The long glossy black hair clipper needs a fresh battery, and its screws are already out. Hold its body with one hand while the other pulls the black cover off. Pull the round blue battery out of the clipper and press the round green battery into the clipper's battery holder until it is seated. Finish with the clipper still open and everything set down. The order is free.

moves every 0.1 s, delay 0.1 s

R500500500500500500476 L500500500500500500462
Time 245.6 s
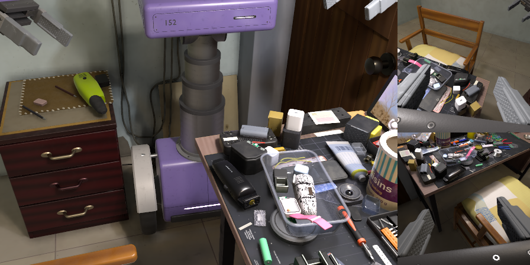C536 R431585439578551464473475407094e414508511 L574574459423534446445508583094e597500538

R504501499501501500500 L499500499
R510502497502503500500 L497500498500498501500
R522503493503506501500 L494500494499496502500
R535505489505510502500 L490500490497493503500
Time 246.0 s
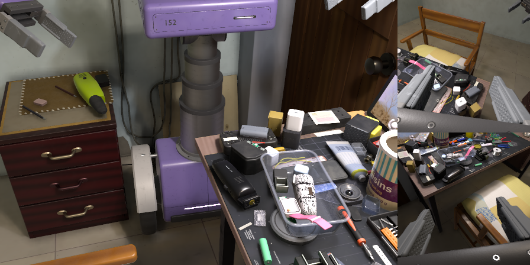C536 R434586438577552462470477407085e415507511 L573575459424533444443507582074e597500538

R544507486507513503500 L486501486496491503500
R547508485507514503500 L484501485496489504500
R547507485507514503500 L482500484496488505500
R546508486507514502500 L482500484496488504500
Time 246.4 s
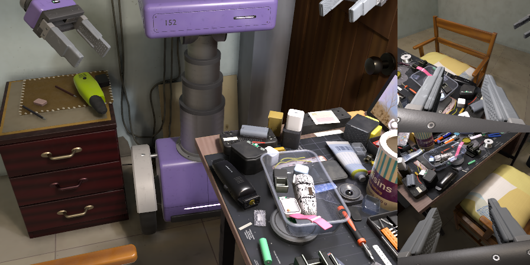C536 R453589431567558454454484413070e421502511 L567575453431526432431508572056e596500537

R546508486507514502500 L482500484496489504500
R546508485508514503500 L483500484496489505500
R547507485508514503500 L483501484496488505500
R547508486507514503500 L484501484496488504500
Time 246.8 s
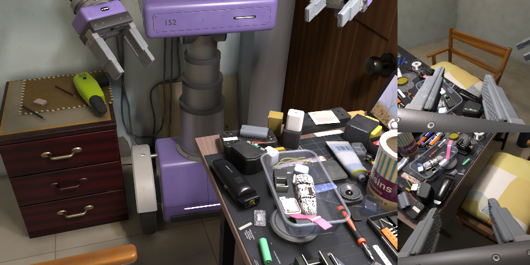C536 R473592425554566448437491423070e430499507 L559575446443517420420507559056e596502534

R546508487507514502500 L483500484496488504500
R546508486507514502500e520510480 L483500484496488505500
R546507485507514503500e520515478 L484501484496488505500
R546507486507514503500e525516477 L485501484496488505500
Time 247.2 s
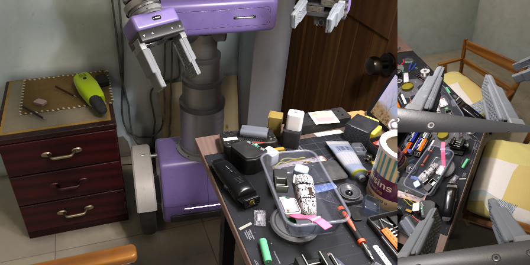C536 R494596419541573446423497437070e439502499 L552575439457509410410504544056e594505528

R545507486507514502500e532515478 L485500486496489504500
R544507486507513502500 L486500488496490504500
R536506490505511502500 L490501491497492503500
R524504494503507502500 L494501494499495502500
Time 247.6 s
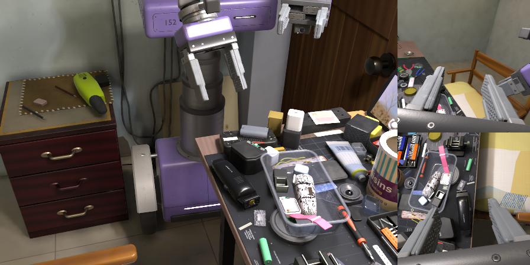C536 R513599413528580448412500453070e452509490 L545575433471501404404501529056e589510519

R512501497502504501500 L497499497499498501500
hold
R500499499
hold
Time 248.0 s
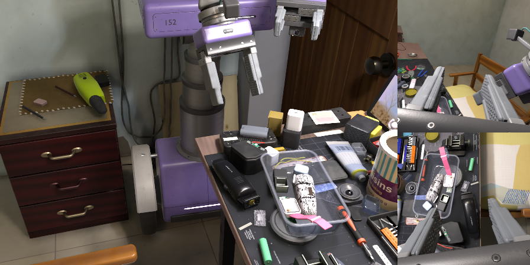C536 R518600412524582448409500458070e458512487 L544575432474500403403500526056e588512516

hold
R500502500 L500502500
R500508500e500508500 L500508500e500507500
R500516500e500516500 L500515500e499515501
R500522500e500522500 L500522500e500521500
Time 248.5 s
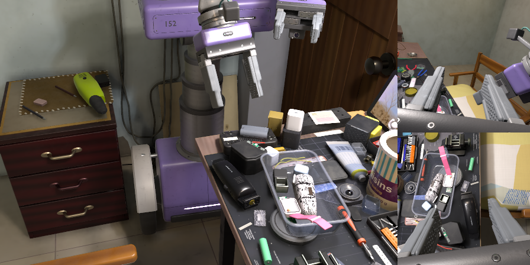C536 R518602412524582448409500458070e458513487 L544578432474500404404500526056e588513516

R500525500e501523499 L500525500e500525498
R500525500e501523499 L500525500e501525498
R500524500e501522499 L500523500e500523499
R500521500e500521500 L500521500e500521500
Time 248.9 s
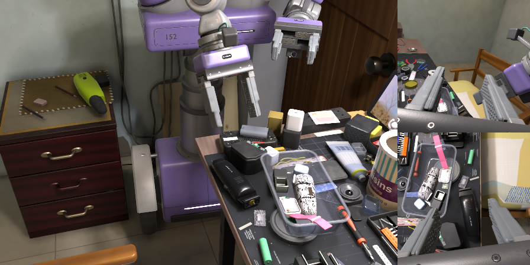C536 R518613412524582448409500458070e458523487 L544589432474500404404500526056e588523515

R500521500e500521500 L500521500e500521500
R500520500e500520500 L500520500e500520501
R500520500e500520500 L500519500e500519501
R500519500e499520500 L500519500e500519501
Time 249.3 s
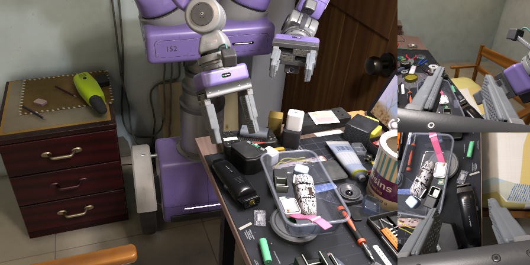C536 R518622412524582448409500458070e458532487 L544598432474500404404500526056e588533515

R500519500e499520500 L500519500e500519501
R500516500e499519501 L500516500e499517502
R500510500e498513502 L500510500e499511503
Le500504502
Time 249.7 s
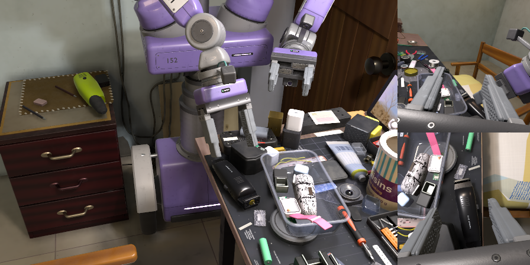C536 R518629412524582448409500458070e458541487 L544605432474500404404500526056e588541515

hold
hold
hold
hold
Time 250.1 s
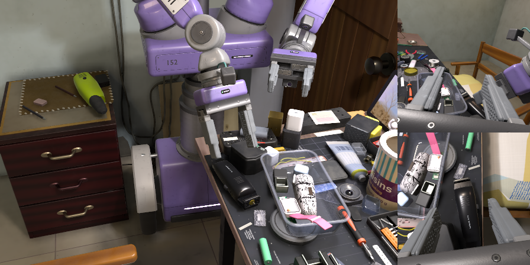C536 R518629412524582448409500458070e458542487 L544605432474500404404500526056e588542516

R501504498500499500480
R502510496
R503520492500499500500
R505527488
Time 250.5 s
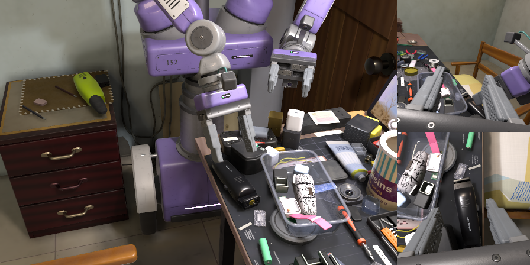C536 R519632411525582449410500457057e458544486 L544605432474500404404500526056e588542516

R506528486499499500500
R507525487
R506520489
R505516491
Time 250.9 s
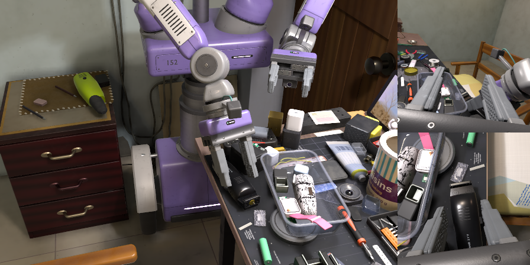C536 R521644405525582448410500456050e462553481 L544605432474500404404500526056e588542516

R502511493500500500500
R501506496
hold
hold
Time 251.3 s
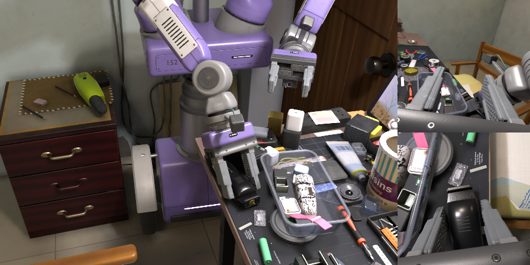C536 R522648403525582448410500456050e464559479 L544605432474500404404500526056e588542516

R500500500500500500460
R500500500500500500460
R500500500500500500460
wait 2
R500500500500500500490
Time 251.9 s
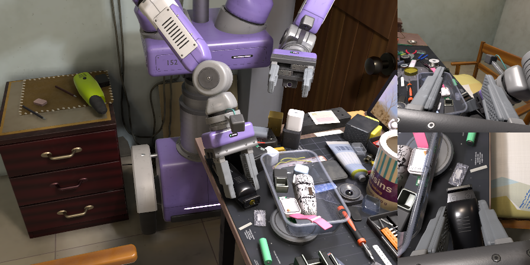C536 R522648403525582448410500456043e464559479 L544605432474500404404500526056e588542516

R500500500500500500490
R500500500500500500490
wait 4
R500496500
R500491500
R500478500
R501466501
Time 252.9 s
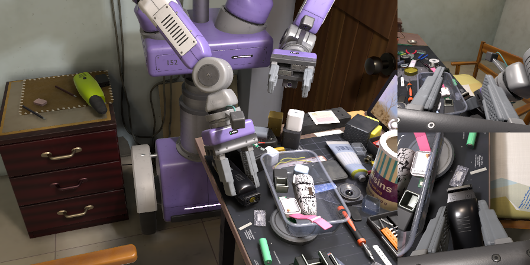C536 R522646403525582448410500456043e464558479 L544605432474500404404500526056e588542516

R501454501
R501450501
R503448503
R504450504
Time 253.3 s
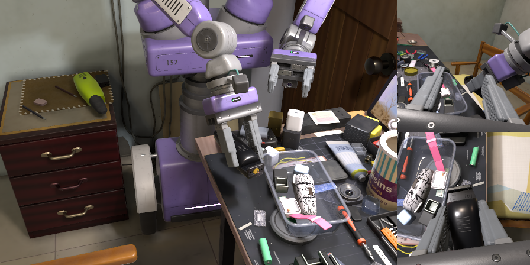C536 R523626403525582448410500456043e460550483 L544605432474500404404500526056e588542516

R505453506500502500500
R504459507500504500500
R503471510500509500500
R502483512500514500500
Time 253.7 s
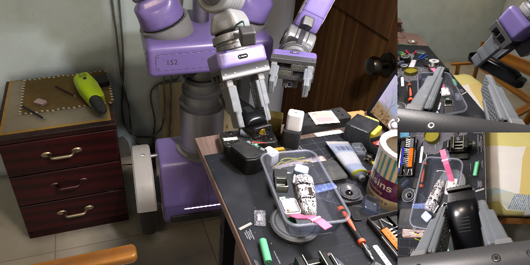C536 R524607406523582447408500460043e459541488 L544605432474500404404500526056e588542516

R502489514500517500500
R501490514500518500500
R501491515500518500500
R500491515500518500500
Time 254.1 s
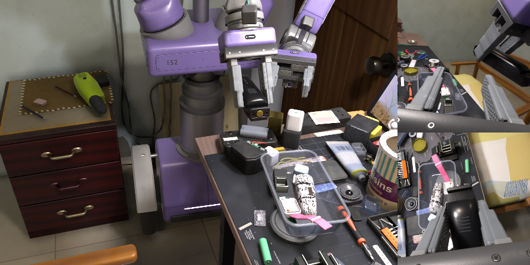C536 R525602412509582443401500484043e465534493 L544605432474500404404500526056e588542516

R501491516500518500500
R501491515500518500500
R503492515500518500500
R506493513500516501500
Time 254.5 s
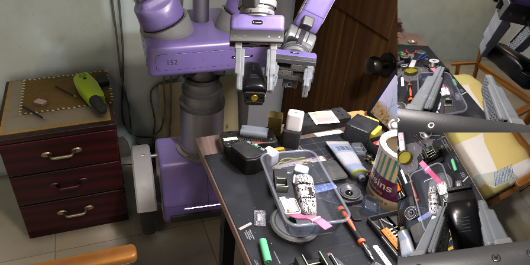C536 R525598419494581442401501511043e471531496 L544605432474500404404500526056e588542516

R518495508501511501500
R528497502501506500500
R532501498
R530505498
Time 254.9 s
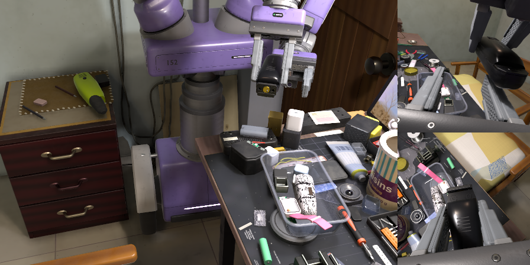C536 R534596421485582445403500526043e481533497 L544605432474500404404500526056e588542516

R520511500
R509515502
R503513502
R501508502
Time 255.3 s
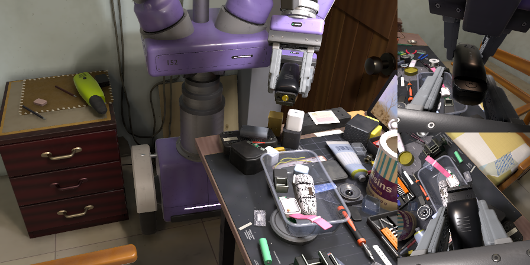C536 R541601421485582445403500526043e489538495 L544605432474500404404500526056e588542516

R500504501
hold
hold
hold
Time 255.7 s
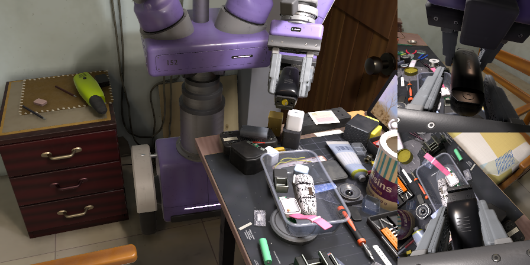C536 R541603422485582444403500525043e489539495 L544605432474500404404500526056e588542516

L500500500500499500460
L500500500500499500460
L499500500500500500460
hold
L500500500500500500460
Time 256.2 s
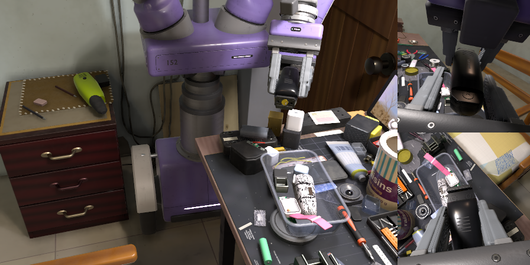C536 R541603422485582445403500525043e489539495 L544605432474500403403500526052e587542516

L500500500500500500462
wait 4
R500500501500500500512
hold
hold
hold
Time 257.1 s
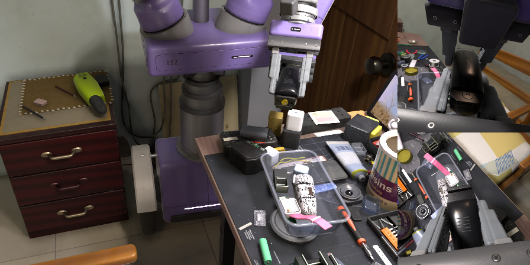C536 R541603422485582444403500525043e489539495 L544606432474500403403500526037e587542516

L500499500
R500500500
R500498501
R501496504501500500500
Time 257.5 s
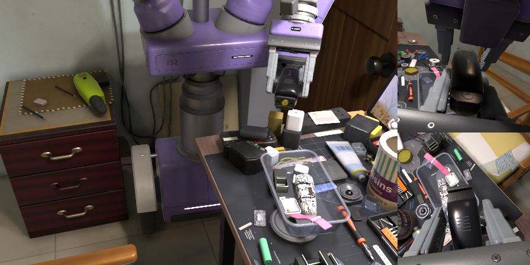C536 R541603422485582444403500525055e489539495 L544606432474500403403500526037e587542516

R503495508502500499500
R504494512503500499500
R503496513504500499500
R502498510
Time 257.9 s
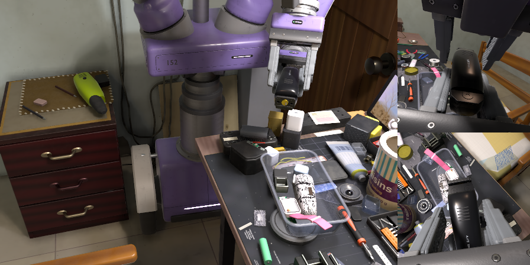C536 R543601426486584447403500525055e489537496 L544606432474500403403500526037e587542516

R501500506
hold
hold
R500500500500500500478
hold
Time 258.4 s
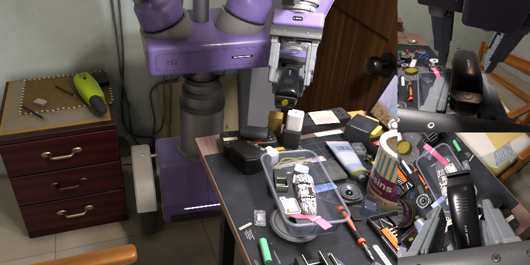C536 R543600428487585448403500525055e488536496 L544606432474500403403500526037e587542516

hold
hold
hold
hold
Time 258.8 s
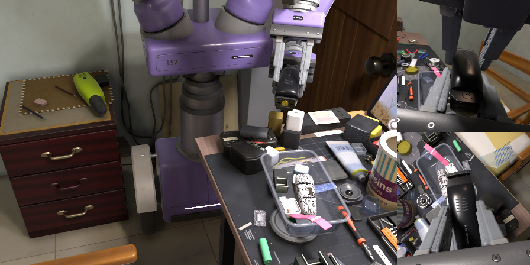C536 R543600428487585448403500525037e488536497 L544606432474500403403500526037e587542516

hold
R500502499500500500494
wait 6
R500501500
R500500500 L500500501
R500499500 L500501501
R500498500 L500503500
R500497499 L500504500
R500496500 L500505501
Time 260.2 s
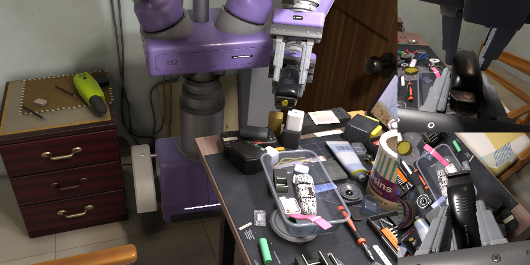C536 R543600428486584448403500525037e488536497 L544606432474500403403500526037e587542515

R500493501 L501507501
R501491502 L501509501
R501490502 L501511501
R500496502 L500505500
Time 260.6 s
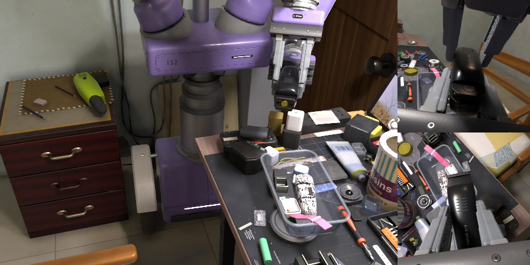C536 R543598428487584448403500525037e488536497 L544607432474499403403500526037e588544514

R500499501 L500502500
hold
hold
hold
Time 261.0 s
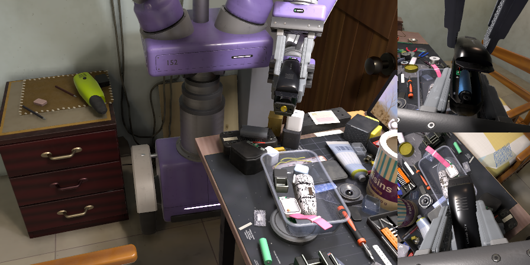C536 R543597428487585448403500525037e488535497 L544609432474500403403500526037e588544514

R494501501500498500509
R486501501500496499500
R473501502500492498500
R464502503500489497500
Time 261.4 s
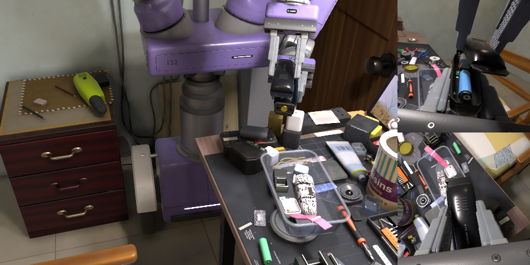C536 R539597429490585448402501521037e484533498 L544609432474500403403500526037e588544514

R459502504500487497500
R458503504500487497500
R461507503500487497500
R465512503499487497500 L500500500
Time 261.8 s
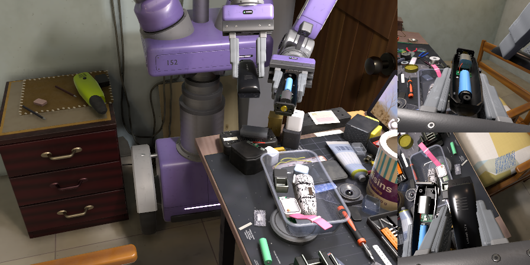C536 R522599430504584446400506502038e464525502 L544609432474500403403500526037e588544514

R473524502499487498500
R481534500500488498500
R486541499500489498500
R487542499500489497500
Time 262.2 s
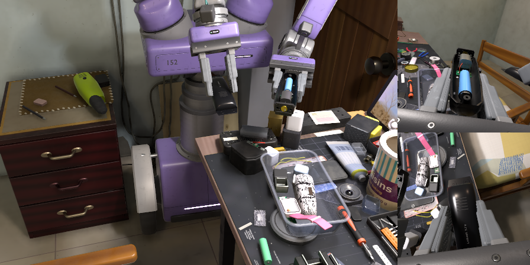C536 R511610431517584448402509483038e452523504 L544609432474500403403500526037e588544514

R488542501500490497500
R490541502499492498500
R494541505499495499500
R497540507500498500500
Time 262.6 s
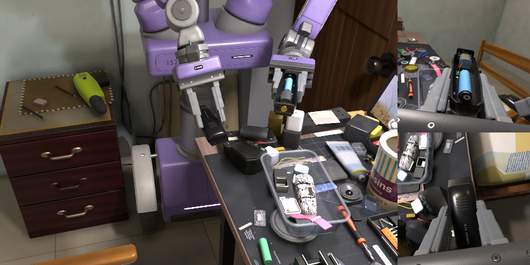C536 R507628431526582450405512470038e450529499 L544609432474500403403500526037e588544514

R499538507
R500535507
R501528505
R501520504
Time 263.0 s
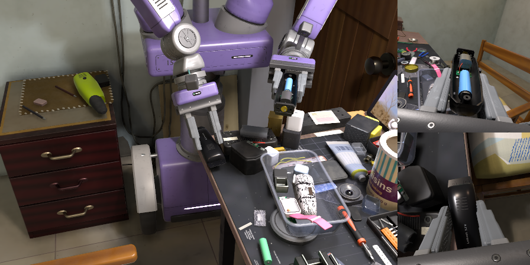C536 R506645435527583450406512470038e448539490 L544609432474500403403500526037e588544514

R501512502
R501506501500500500510
R501502500500500500503
hold
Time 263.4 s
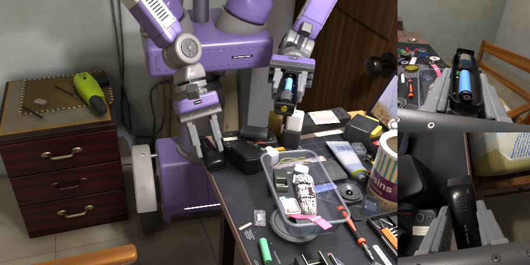C536 R507649435527582450406512469038e446545487 L544609432474500403403500526037e588544514

hold
hold
hold
hold
R499496500
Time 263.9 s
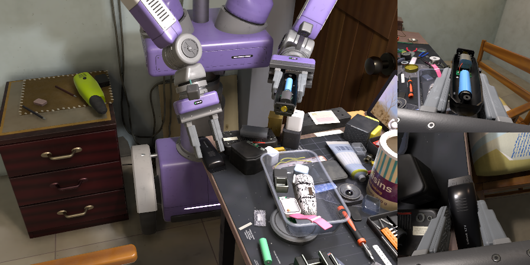C536 R507649435527582450406512469041e446545487 L544609432474500403403500526037e588544514

R498490500
R498480498
R498469495
R499461491
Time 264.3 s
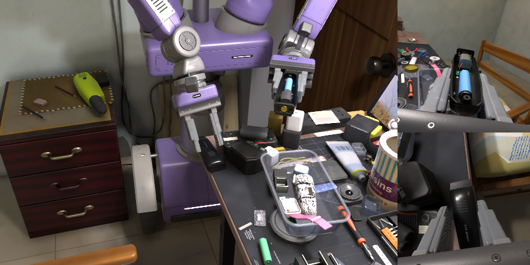C536 R506643435527582450406512469041e447541489 L544609432474500403403500526037e588544514

R500456489
R503453488500501500500e509474523
R506454488500503500500
R512462494501507502500
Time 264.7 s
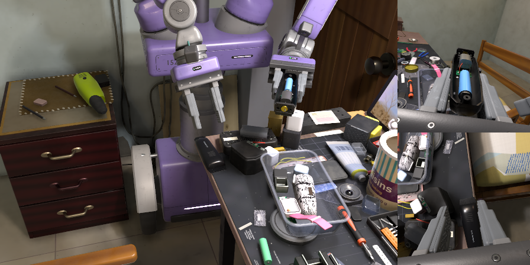C536 R506626431526582450405512470041e451528500 L544609432474500403403500526037e588544514

R520470500502511503472
R526476504502514503500
R528479505502517504500
R528479506502518504500
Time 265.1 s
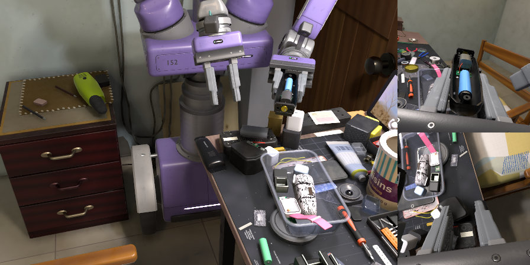C536 R515611430514584448401509488027e456524503 L544609432474500403403500526037e588544514

R529479507502517504500
R529479506502517504500
R530481505502517504500
R533486501501513503500
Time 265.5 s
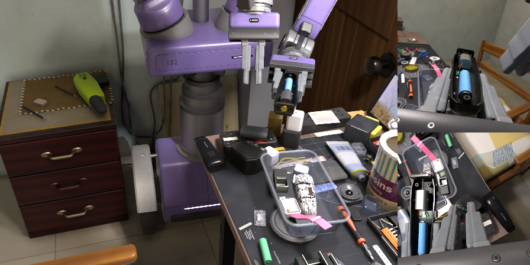C536 R526603432498586449401504511013e470525502 L544609432474500403403500526037e588544514

R536492496501508502500
R531500493500504501500
R522507494
R511508496
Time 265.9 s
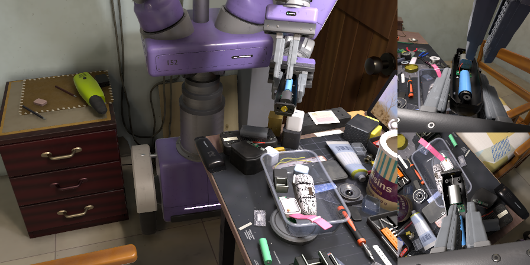C536 R542600431488587452403500525013e486532499 L544609432474500403403500526037e588544514

R504506498500500500500
R500503499
hold
hold
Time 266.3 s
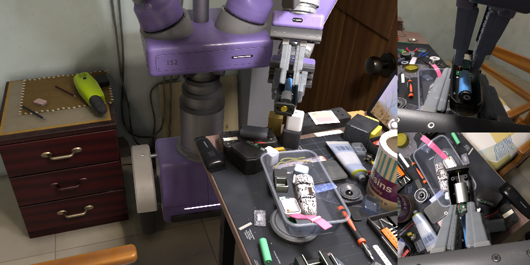C536 R544602430488587452403500525013e489535498 L544609432474500403403500526037e588544514

R500500500
hold
R500502500
R500504500
R500507500
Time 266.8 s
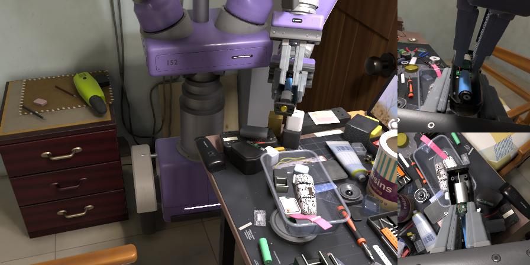C536 R544602430488587452403500525013e489535498 L544609432474500403403500526037e588544514

R500509500
R500510500
R500512500
R500514500
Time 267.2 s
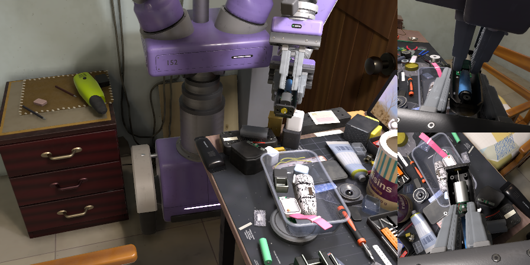C536 R544605430488586451403501525012e489536497 L544610432474501403403500526037e588545514

R500516500
R499516500
R499516500501500501494
R499514500501500501494
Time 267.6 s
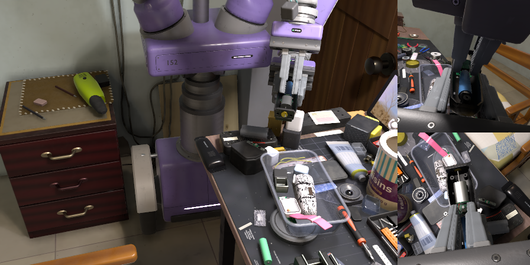C536 R544607430488586451403501525012e490536497 L545611432475503403403499525037e588545514

R499513500501500500494
hold
hold
R499512500501500501494
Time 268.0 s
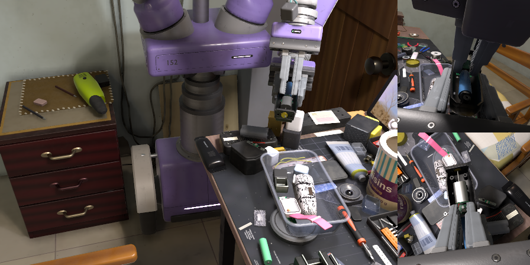C536 R544607430488586451403501525011e490536497 L545612432475504403403499525037e588545514

R499512500501500501494
R499513500501500500494
hold
hold
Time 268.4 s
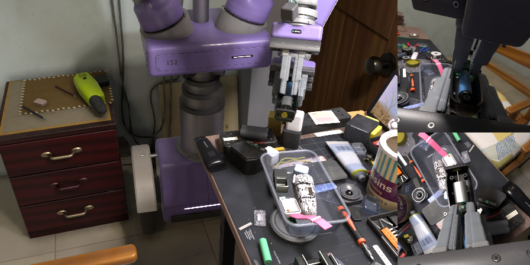C536 R544608430488586450403501525011e490536497 L545612432475504403403499525037e588545514

hold
hold
R499512500501500501510
R499512500501500501505
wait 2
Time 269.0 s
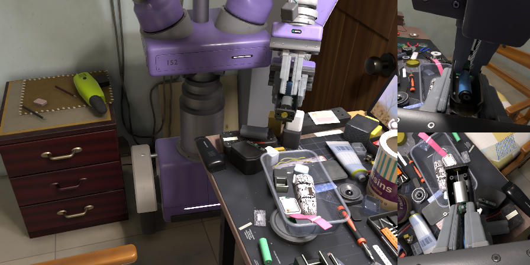C536 R544607430488586450403500525013e490536497 L545612432475503403403499525037e588545514

hold
hold
R499512500502500500493
R499512500502500500493
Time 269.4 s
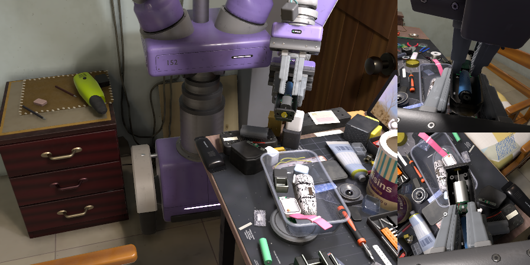C536 R544608430488586450403501525012e490536497 L545612432475503403403499525037e588545514

R499512500501500500494
R499512500501500501494
R499512500501500501494
hold
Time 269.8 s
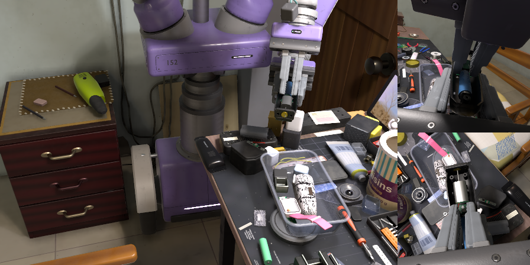C536 R544608430488586450403501525011e490536497 L545611432475503403403499525037e588545514

hold
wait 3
R499508500
R499503500
R499497500
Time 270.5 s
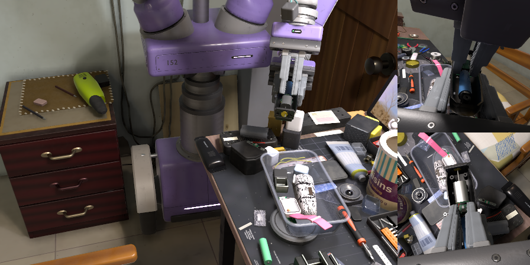C536 R544607430488586450403500525012e490536497 L545611432475503403403499525037e588545514

R499493500502500500500
R500492501
R500491501
R501490501
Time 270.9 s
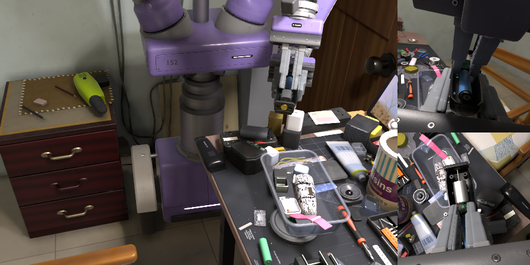C536 R544604430487586451403500525012e490536497 L544608432474499403403500526037e588544514

R501488501
R501487501
R501486501
R501486501
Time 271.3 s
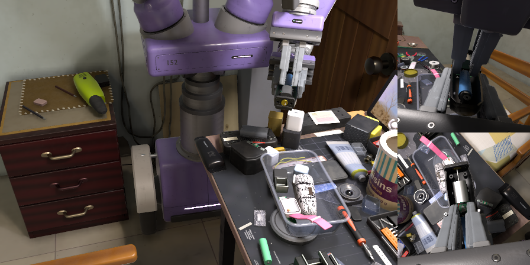C536 R544602430487587452403499525012e489535498 L544606432474497403403500526037e588544514

R502486501
R502487501
hold
hold
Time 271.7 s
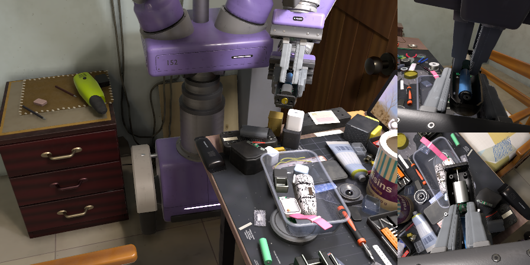C536 R544601430487587452403499525012e490535498 L544605432474496403403500526037e588544514

hold
R501490501
R499498501
R499497500
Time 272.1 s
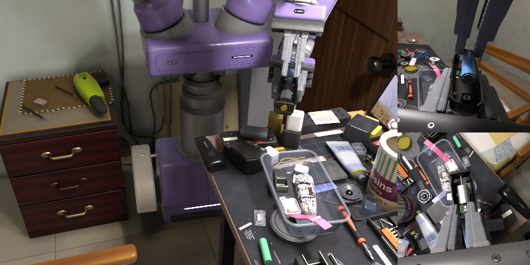C536 R544598430488587451403500525012e489534499 L544609432474499403403500526037e588544514

R500496500
R500496500
R500497500
hold
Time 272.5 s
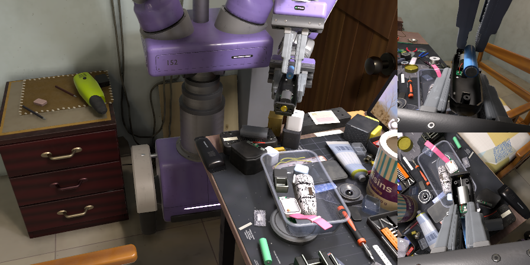C536 R544596430488587452403500525012e489534499 L544609432474500403403500526037e588544514

hold
hold
R496500500
R490501500
R479501500
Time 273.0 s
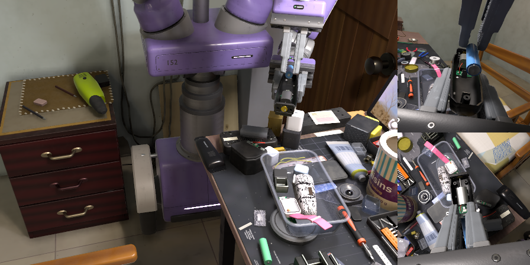C536 R543596430488587451403500525012e489534499 L544609432474500403403500526037e588544514

R471502499
R471506495500497499500
R475512491501494497500
R482520485502490496500
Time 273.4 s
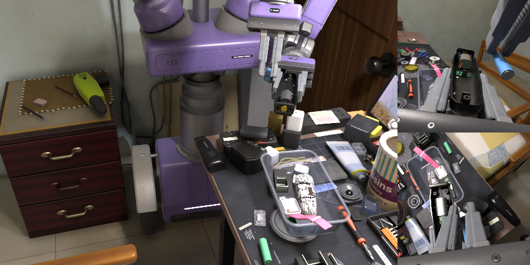C536 R532598429490587451402501522012e479529499 L544609432474500403403500526037e588544514

R488525480502486495500
R491528477502484494500
R492529477501483493500
R493529478501483493500
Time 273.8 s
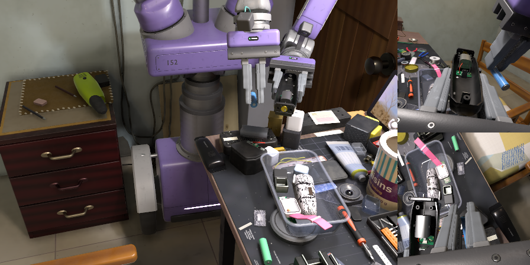C536 R526609420507588454400508502012e469532495 L544609432474500403403500526037e588544514

R492528478502483493500
R492529477502484493500
R493529478502484493500
R496530482502486494500
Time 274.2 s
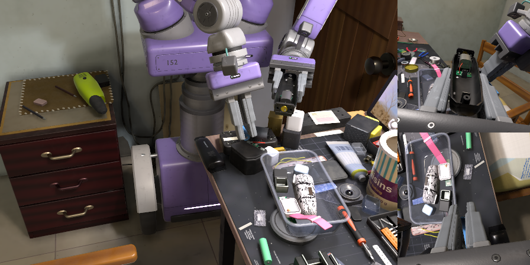C536 R523621410527588460404519478012e459543486 L544609432474500403403500526037e588544514

R499531485502489496500
R505533490502494499500
R510534495503497501500
R511532497503499502500
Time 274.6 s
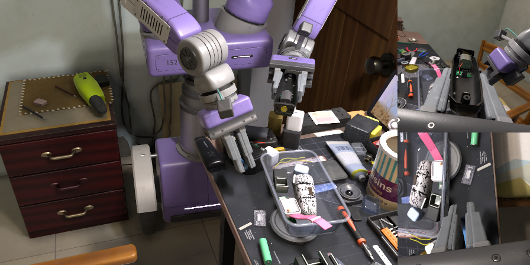C536 R524635405536588468409524466012e456559479 L544609432474500403403500526037e588544514

R509528498503499501500
R505520499
R502513500
R501508500
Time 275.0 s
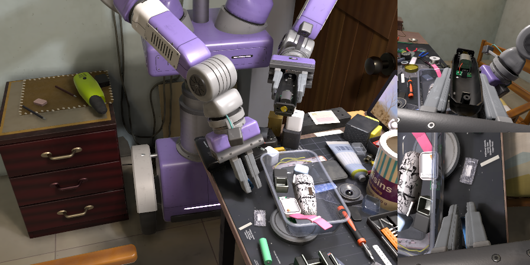C536 R527646404535589471409524465012e461569476 L544609432474500403403500526037e588544514

R501504500500500500510
R500502500500500500506
hold
hold
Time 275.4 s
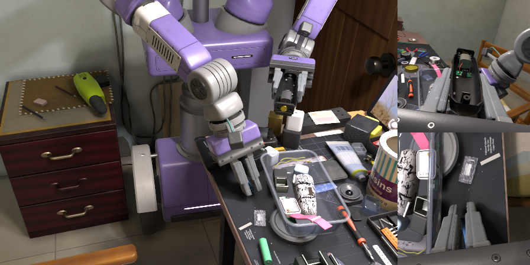C536 R527647404535589472409524465012e462570476 L544609432474500403403500526037e588544514

hold
hold
hold
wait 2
R499495500
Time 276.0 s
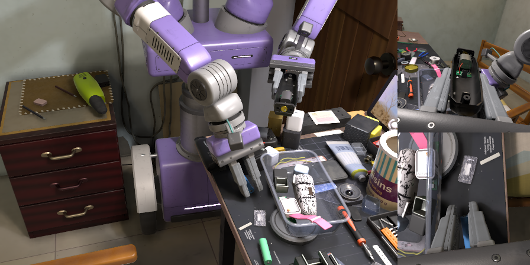C536 R527648404535589471409524466018e462571475 L544609432474500403403500526037e588544514

R498489500
R495477501499500500500
R493466501498501500500
R492455499497501499500
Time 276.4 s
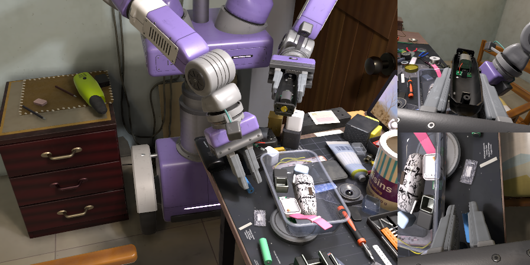C536 R526641404535589470409524465018e460567476 L544609432474500403403500526037e588544514

R492451499496502499500
R494454503496505500500
R497461508496508502538
R501469513496512504500e512461519
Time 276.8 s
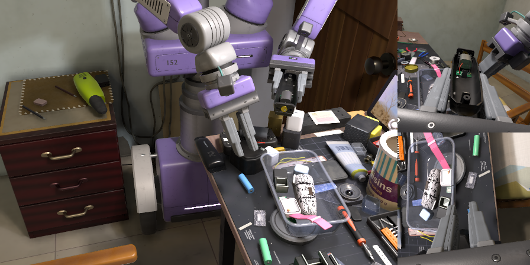C536 R523621405533587463407522469018e456554481 L544609432474500403403500526037e588544514

R504475517496516506500e521461521
R505477519496517507500
R504478519496517507500
R503478519496518506500
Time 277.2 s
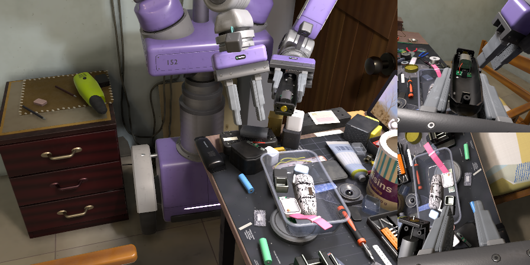C536 R524610412516586452401513490039e462538489 L544609432474500403403500526037e588544514

R504477520496518506500
R505478520496517507500
R508480518496516507500
R519485512497512505500
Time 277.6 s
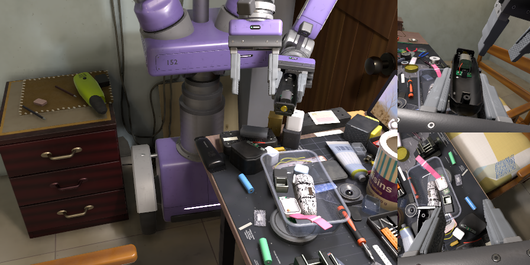C536 R526600421495584445401503515056e472530497 L544609432474500403403500526037e588544514

R530492506499508503500
R534504500
R531512497
R519518497499500500500
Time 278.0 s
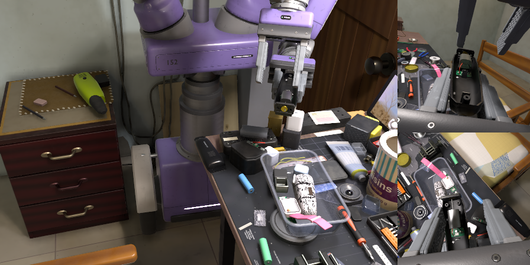C536 R538599423486582445403500525056e485533498 L544609432474500403403500526037e588544514

R508519498
R501516498
R500510499
R500504500
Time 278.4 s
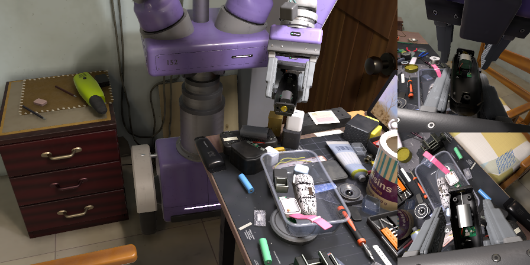C536 R542606422485582444403500525056e491538496 L544609432474500403403500526037e588544514

hold
hold
R500500499500500500460
R500500500500500500460
R500500500500500500460
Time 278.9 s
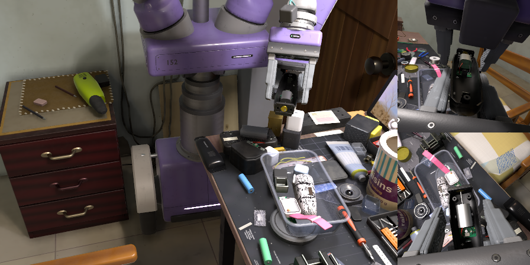C536 R542606422486582444403500525056e491539496 L544609432474500403403500526037e588544514

R500500500500500500460
R500500500500500500490
R500500500500500500490
R500500500500500500490
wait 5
L500500500500500500515
hold
hold
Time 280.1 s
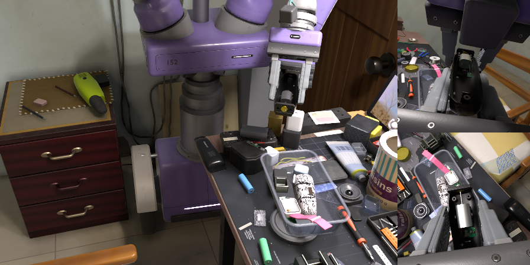C536 R542606422486582444403500525043e491539496 L544609432474500403403500526037e588544514

hold
hold
R500499500
R500499498 L501499503
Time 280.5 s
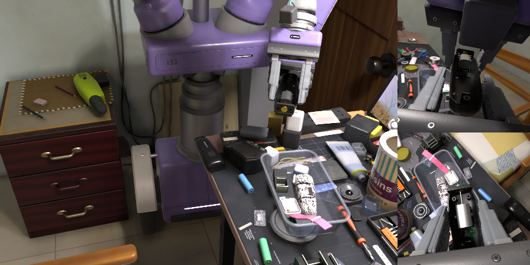C536 R542607422486582444403500525043e491539496 L544609432474500403403500526052e588544514

R499499496 L502497508
R497500491 L504494516
R496500484 L506490525
R493502480500498500500 L507489526
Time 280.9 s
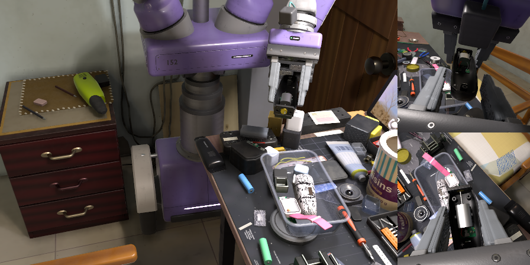C536 R541606418486582444403500525043e491540495 L545607437474500403403500526052e589542516

R490507479500495500500 L505492519
R487511478500490500500 L503495510
R484516479500486500500
R482519480500484500500
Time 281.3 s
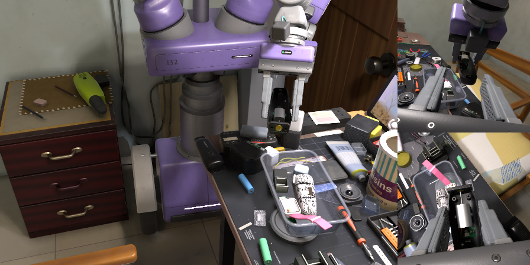C536 R536610409491582443401500515043e488543491 L547604444474500403403500526052e590538521

R481520480500483500500
R481520480499482499500
R481520480499482499500
R482522482500484500500
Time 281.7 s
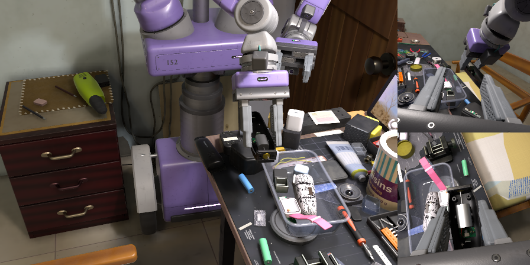C536 R528619401506582443401500489043e477546486 L547604444474500403403500526052e590537522

R486524485500487500500
R490528489500491500500
R494533494500495500500
R497536496
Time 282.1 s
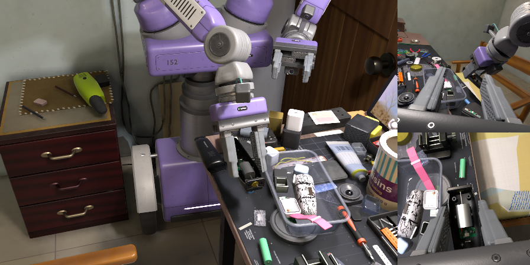C536 R522630395516582445404500472043e468553481 L547604444474500403403500526052e590537522

R499535497
R500530499
R499523500
R499515500 L500500501
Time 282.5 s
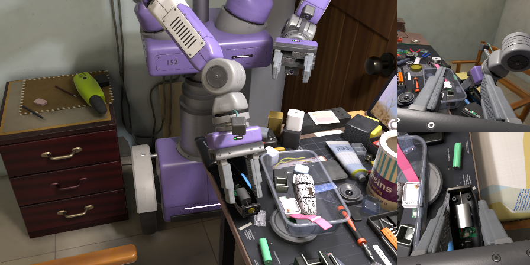C536 R522645394516582445404500471043e470562478 L547604444474500403403500526052e590537522

R500508500
R500503500500500500510
R500500500500500500508
hold
hold
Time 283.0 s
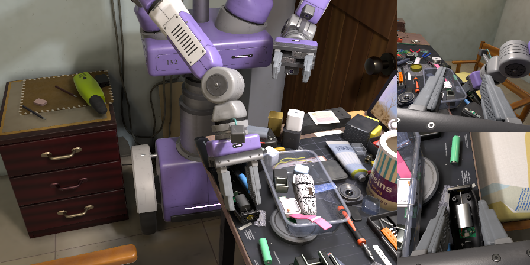C536 R522648394517582445404500471043e471564477 L547604444474500403403500526052e590537522

hold
hold
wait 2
R500497500
R500493500
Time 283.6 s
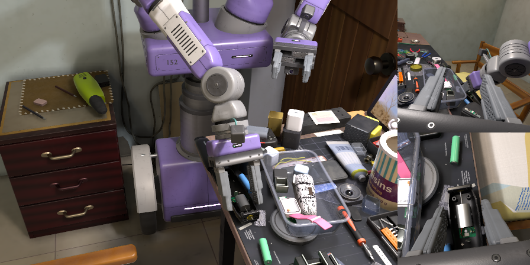C536 R522648394517582445404500471051e471564477 L547604444474500403403500526052e590538522

R501485499
R501480496499501498500
R502482486498503495500
R504489477497505492493
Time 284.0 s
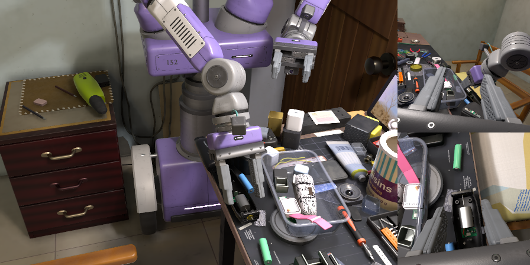C536 R522642393517581444404501472051e470561478 L547604444474500403403500526052e590538522

R506495469496506489500
R507496465494507488500
R506497465494508487500
R507498467495507488500
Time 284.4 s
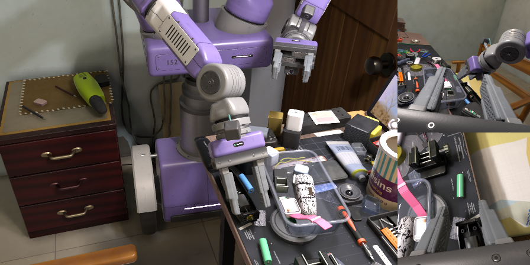C536 R524639381523575438403514480044e471570476 L547604444474500403403500526052e590537522

R504498475496505492500
R502499485497503495500
hold
R501500498
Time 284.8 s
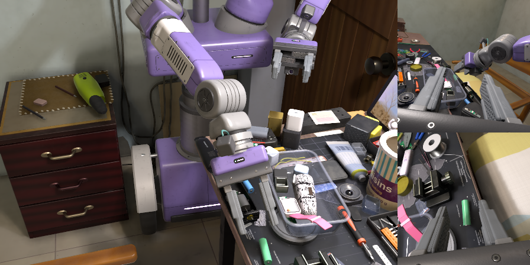C536 R526638370527568432404525487044e476582475 L547604444474500403403500526052e590537522

hold
hold
R501503500500500500479
R502507501
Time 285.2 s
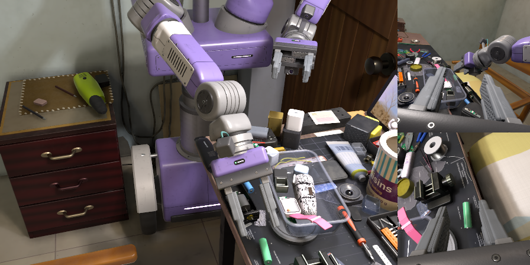C536 R526638370528567431404526487044e477583475 L547604444474500403403500526052e590537522

R504513501
R504516501
R504516501
R503512500
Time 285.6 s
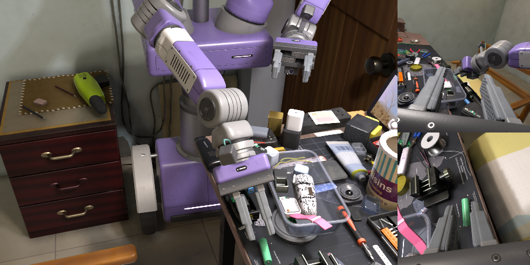C536 R527643370528567431404526487023e479586476 L547604444474500403403500526052e590538522

R503508500
R501505500
hold
hold
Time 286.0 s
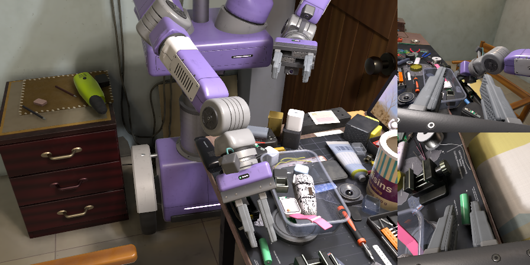C536 R528647370528567431404526487023e481590476 L547604444474500403403500526052e590537522

R500500500500500500477
hold
hold
hold
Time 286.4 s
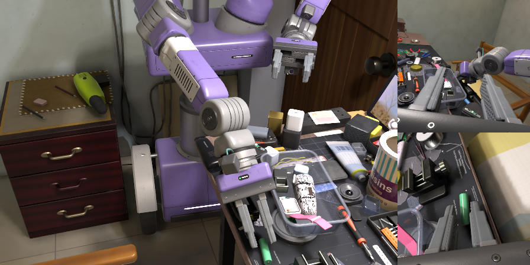C536 R528647370528567431404526487015e481590476 L547604444474500403403500526052e590537522

hold
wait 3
R500495500
R500489500
R499481503
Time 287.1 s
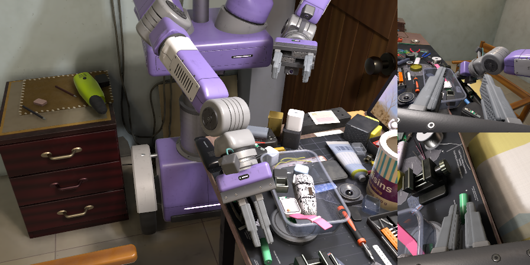C536 R528646370528567431404526487011e481590476 L547604444474500403403500526052e590538522

R498477509501499502500
R495482521502497505500
R492491533502496507500e483446505
R487497542503495509500e488443511
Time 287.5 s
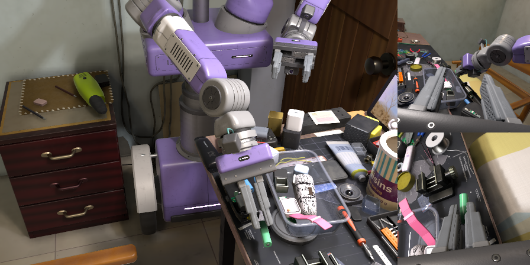C536 R528639373527568432404524486011e475576476 L547604444474500403403500526052e590538522

R484500550504494510500e491446515
R484501554505493511500e494451518
R484501554505493512500e496457519
R487503547506494510500
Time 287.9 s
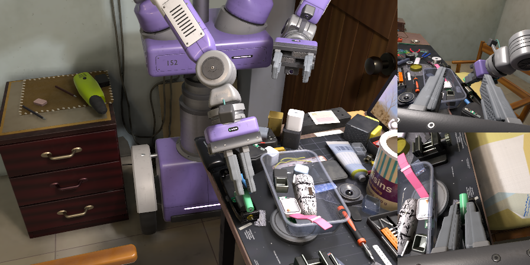C536 R521637395522575438403510477011e471553482 L547604444474500403403500526052e590538522

R490508536506496508500
R494510522505498505500
R499508510503499502500
hold
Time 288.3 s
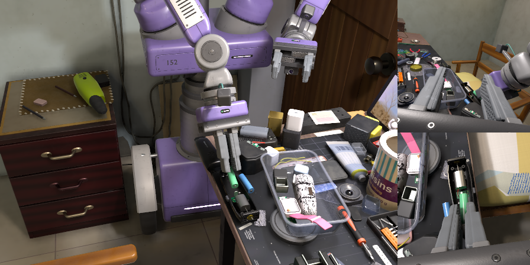C536 R517640410516582445404500472011e469544486 L547604444474500403403500526052e590538522

R501502500
hold
hold
R500500500
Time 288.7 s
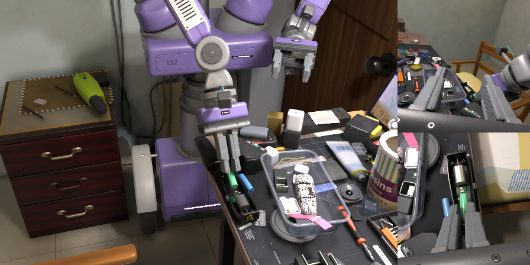C536 R517641411516583446404500472011e469544486 L547604444474500403403500526052e590538522

R500502500500499500500
R500504500501498500500
R500506500501498500500
R500506500500498500500
R500505500
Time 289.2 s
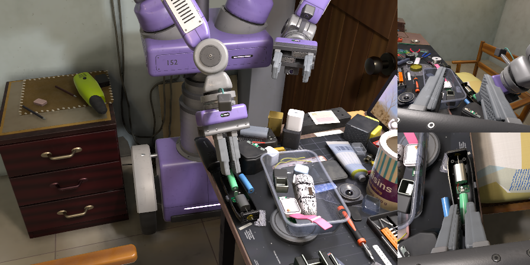C536 R517642411517583447405501469011e469545485 L547604444474500403403500526052e590538522

R500504500500500500510
R500503500500500500504
hold
hold
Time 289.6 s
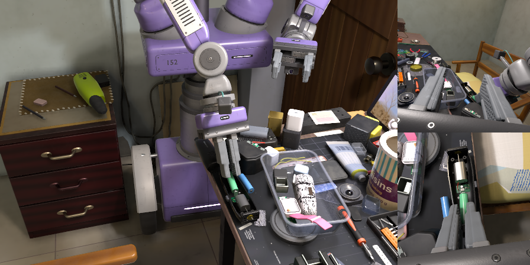C536 R517644411518583447405501469011e469546485 L547604444474500403403500526052e590538522

hold
hold
hold
hold
R500496500500501501500
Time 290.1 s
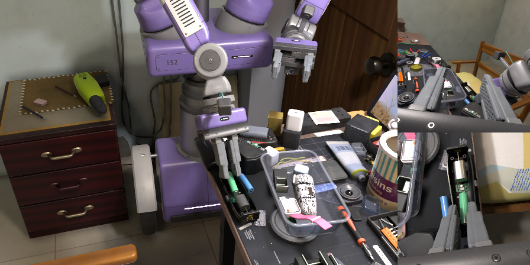C536 R517644411518583447405501468015e469546485 L547604444474500403403500526052e590538522

R499492500501502501500
R500490499505503502500
R499492499509502504500
R500494501514501505500
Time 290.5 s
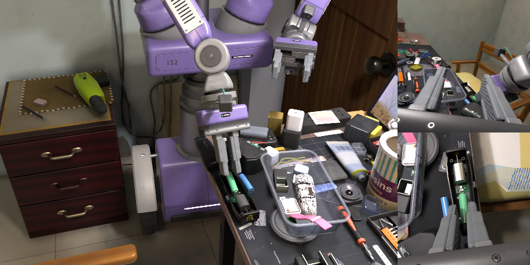C536 R517642411515585449404500471015e468546485 L547604444474500403403500526052e590538522

R500496502517500505500
R500498502518500505500
R499501502518500505491
R499503502518500505500
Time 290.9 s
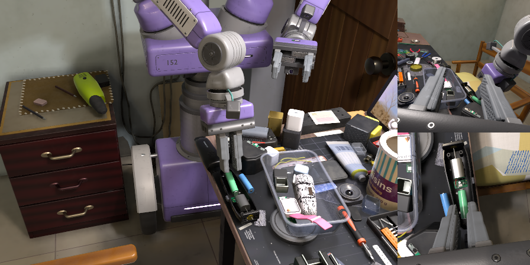C536 R516640411508595470404499472015e466554481 L547604444474500403403500526052e590538522

R499504502517500505500
R500505502513500504500
R500507502509500503500
R499508501505500502500
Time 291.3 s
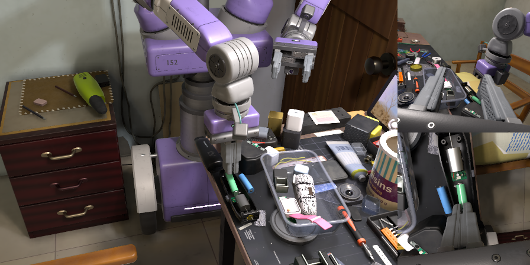C536 R516641412502600494404500472002e475567477 L547604444474500403403500526052e590537522

R499509500
R500509499
R500510499
R500512499
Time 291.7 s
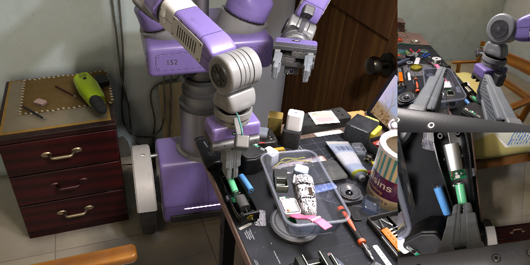C536 R516644413500600499404500472002e478573477 L547604444474500403403500526052e590537522

R500514499
R500515499
R500514499
hold
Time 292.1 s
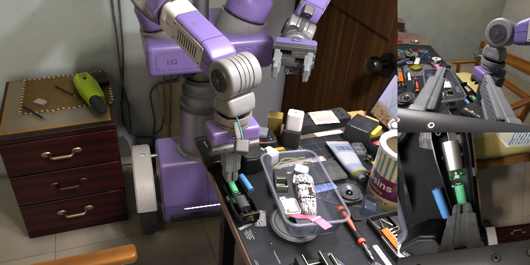C536 R516647413500600499404500472002e479574477 L547604444474500403403500526052e590538522

hold
hold
R500506500
R499501500
R499492500
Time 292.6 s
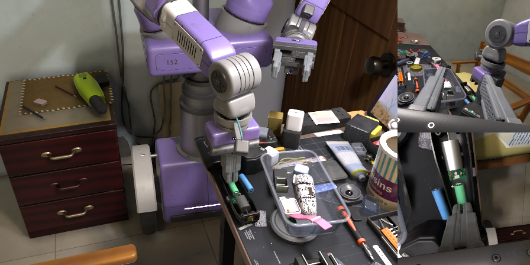C536 R516647413500600498404500472002e478574477 L547604444474500403403500526052e590538522

R498481500497500499540
R497474500491500497540
R494474501486500496540
R493476501483500495540
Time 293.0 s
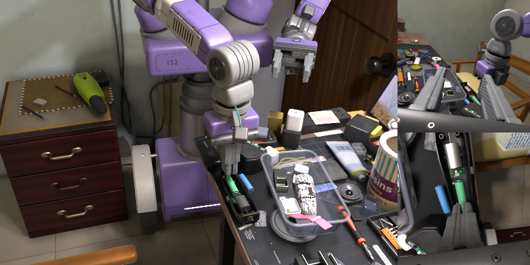C536 R516640413502600493404500472005e473566477 L547604444474500403403500526052e590537522

R494477502483500495500
R496483502488500496500
R498490502493500498500
R499496501497500499500
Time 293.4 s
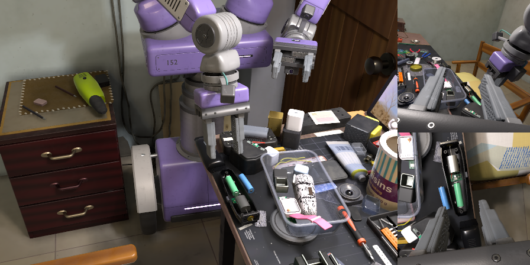C536 R513631413509595470404500472045e462548483 L547604444474500403403500526052e590538522

hold
hold
hold
hold
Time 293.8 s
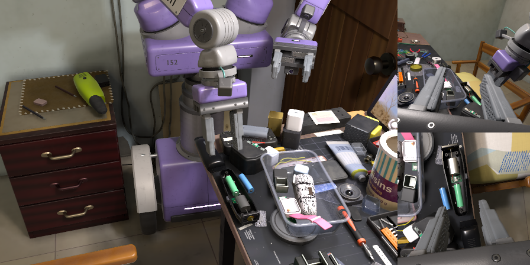C536 R513630414509594467404500472045e461546484 L547604444474500403403500526052e590538522

hold
hold
hold
hold
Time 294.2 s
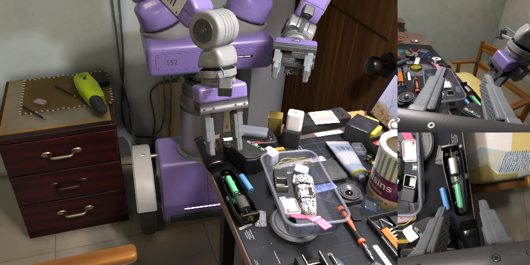C536 R513630414509594468404500472045e461547484 L547604444474500403403500526052e590538522

hold
hold
hold
hold
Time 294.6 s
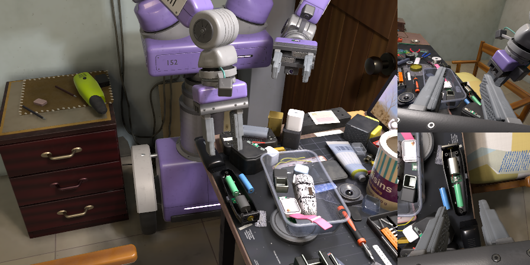C536 R513630414509594468404500472045e461547484 L547604444474500403403500526052e590538522

done
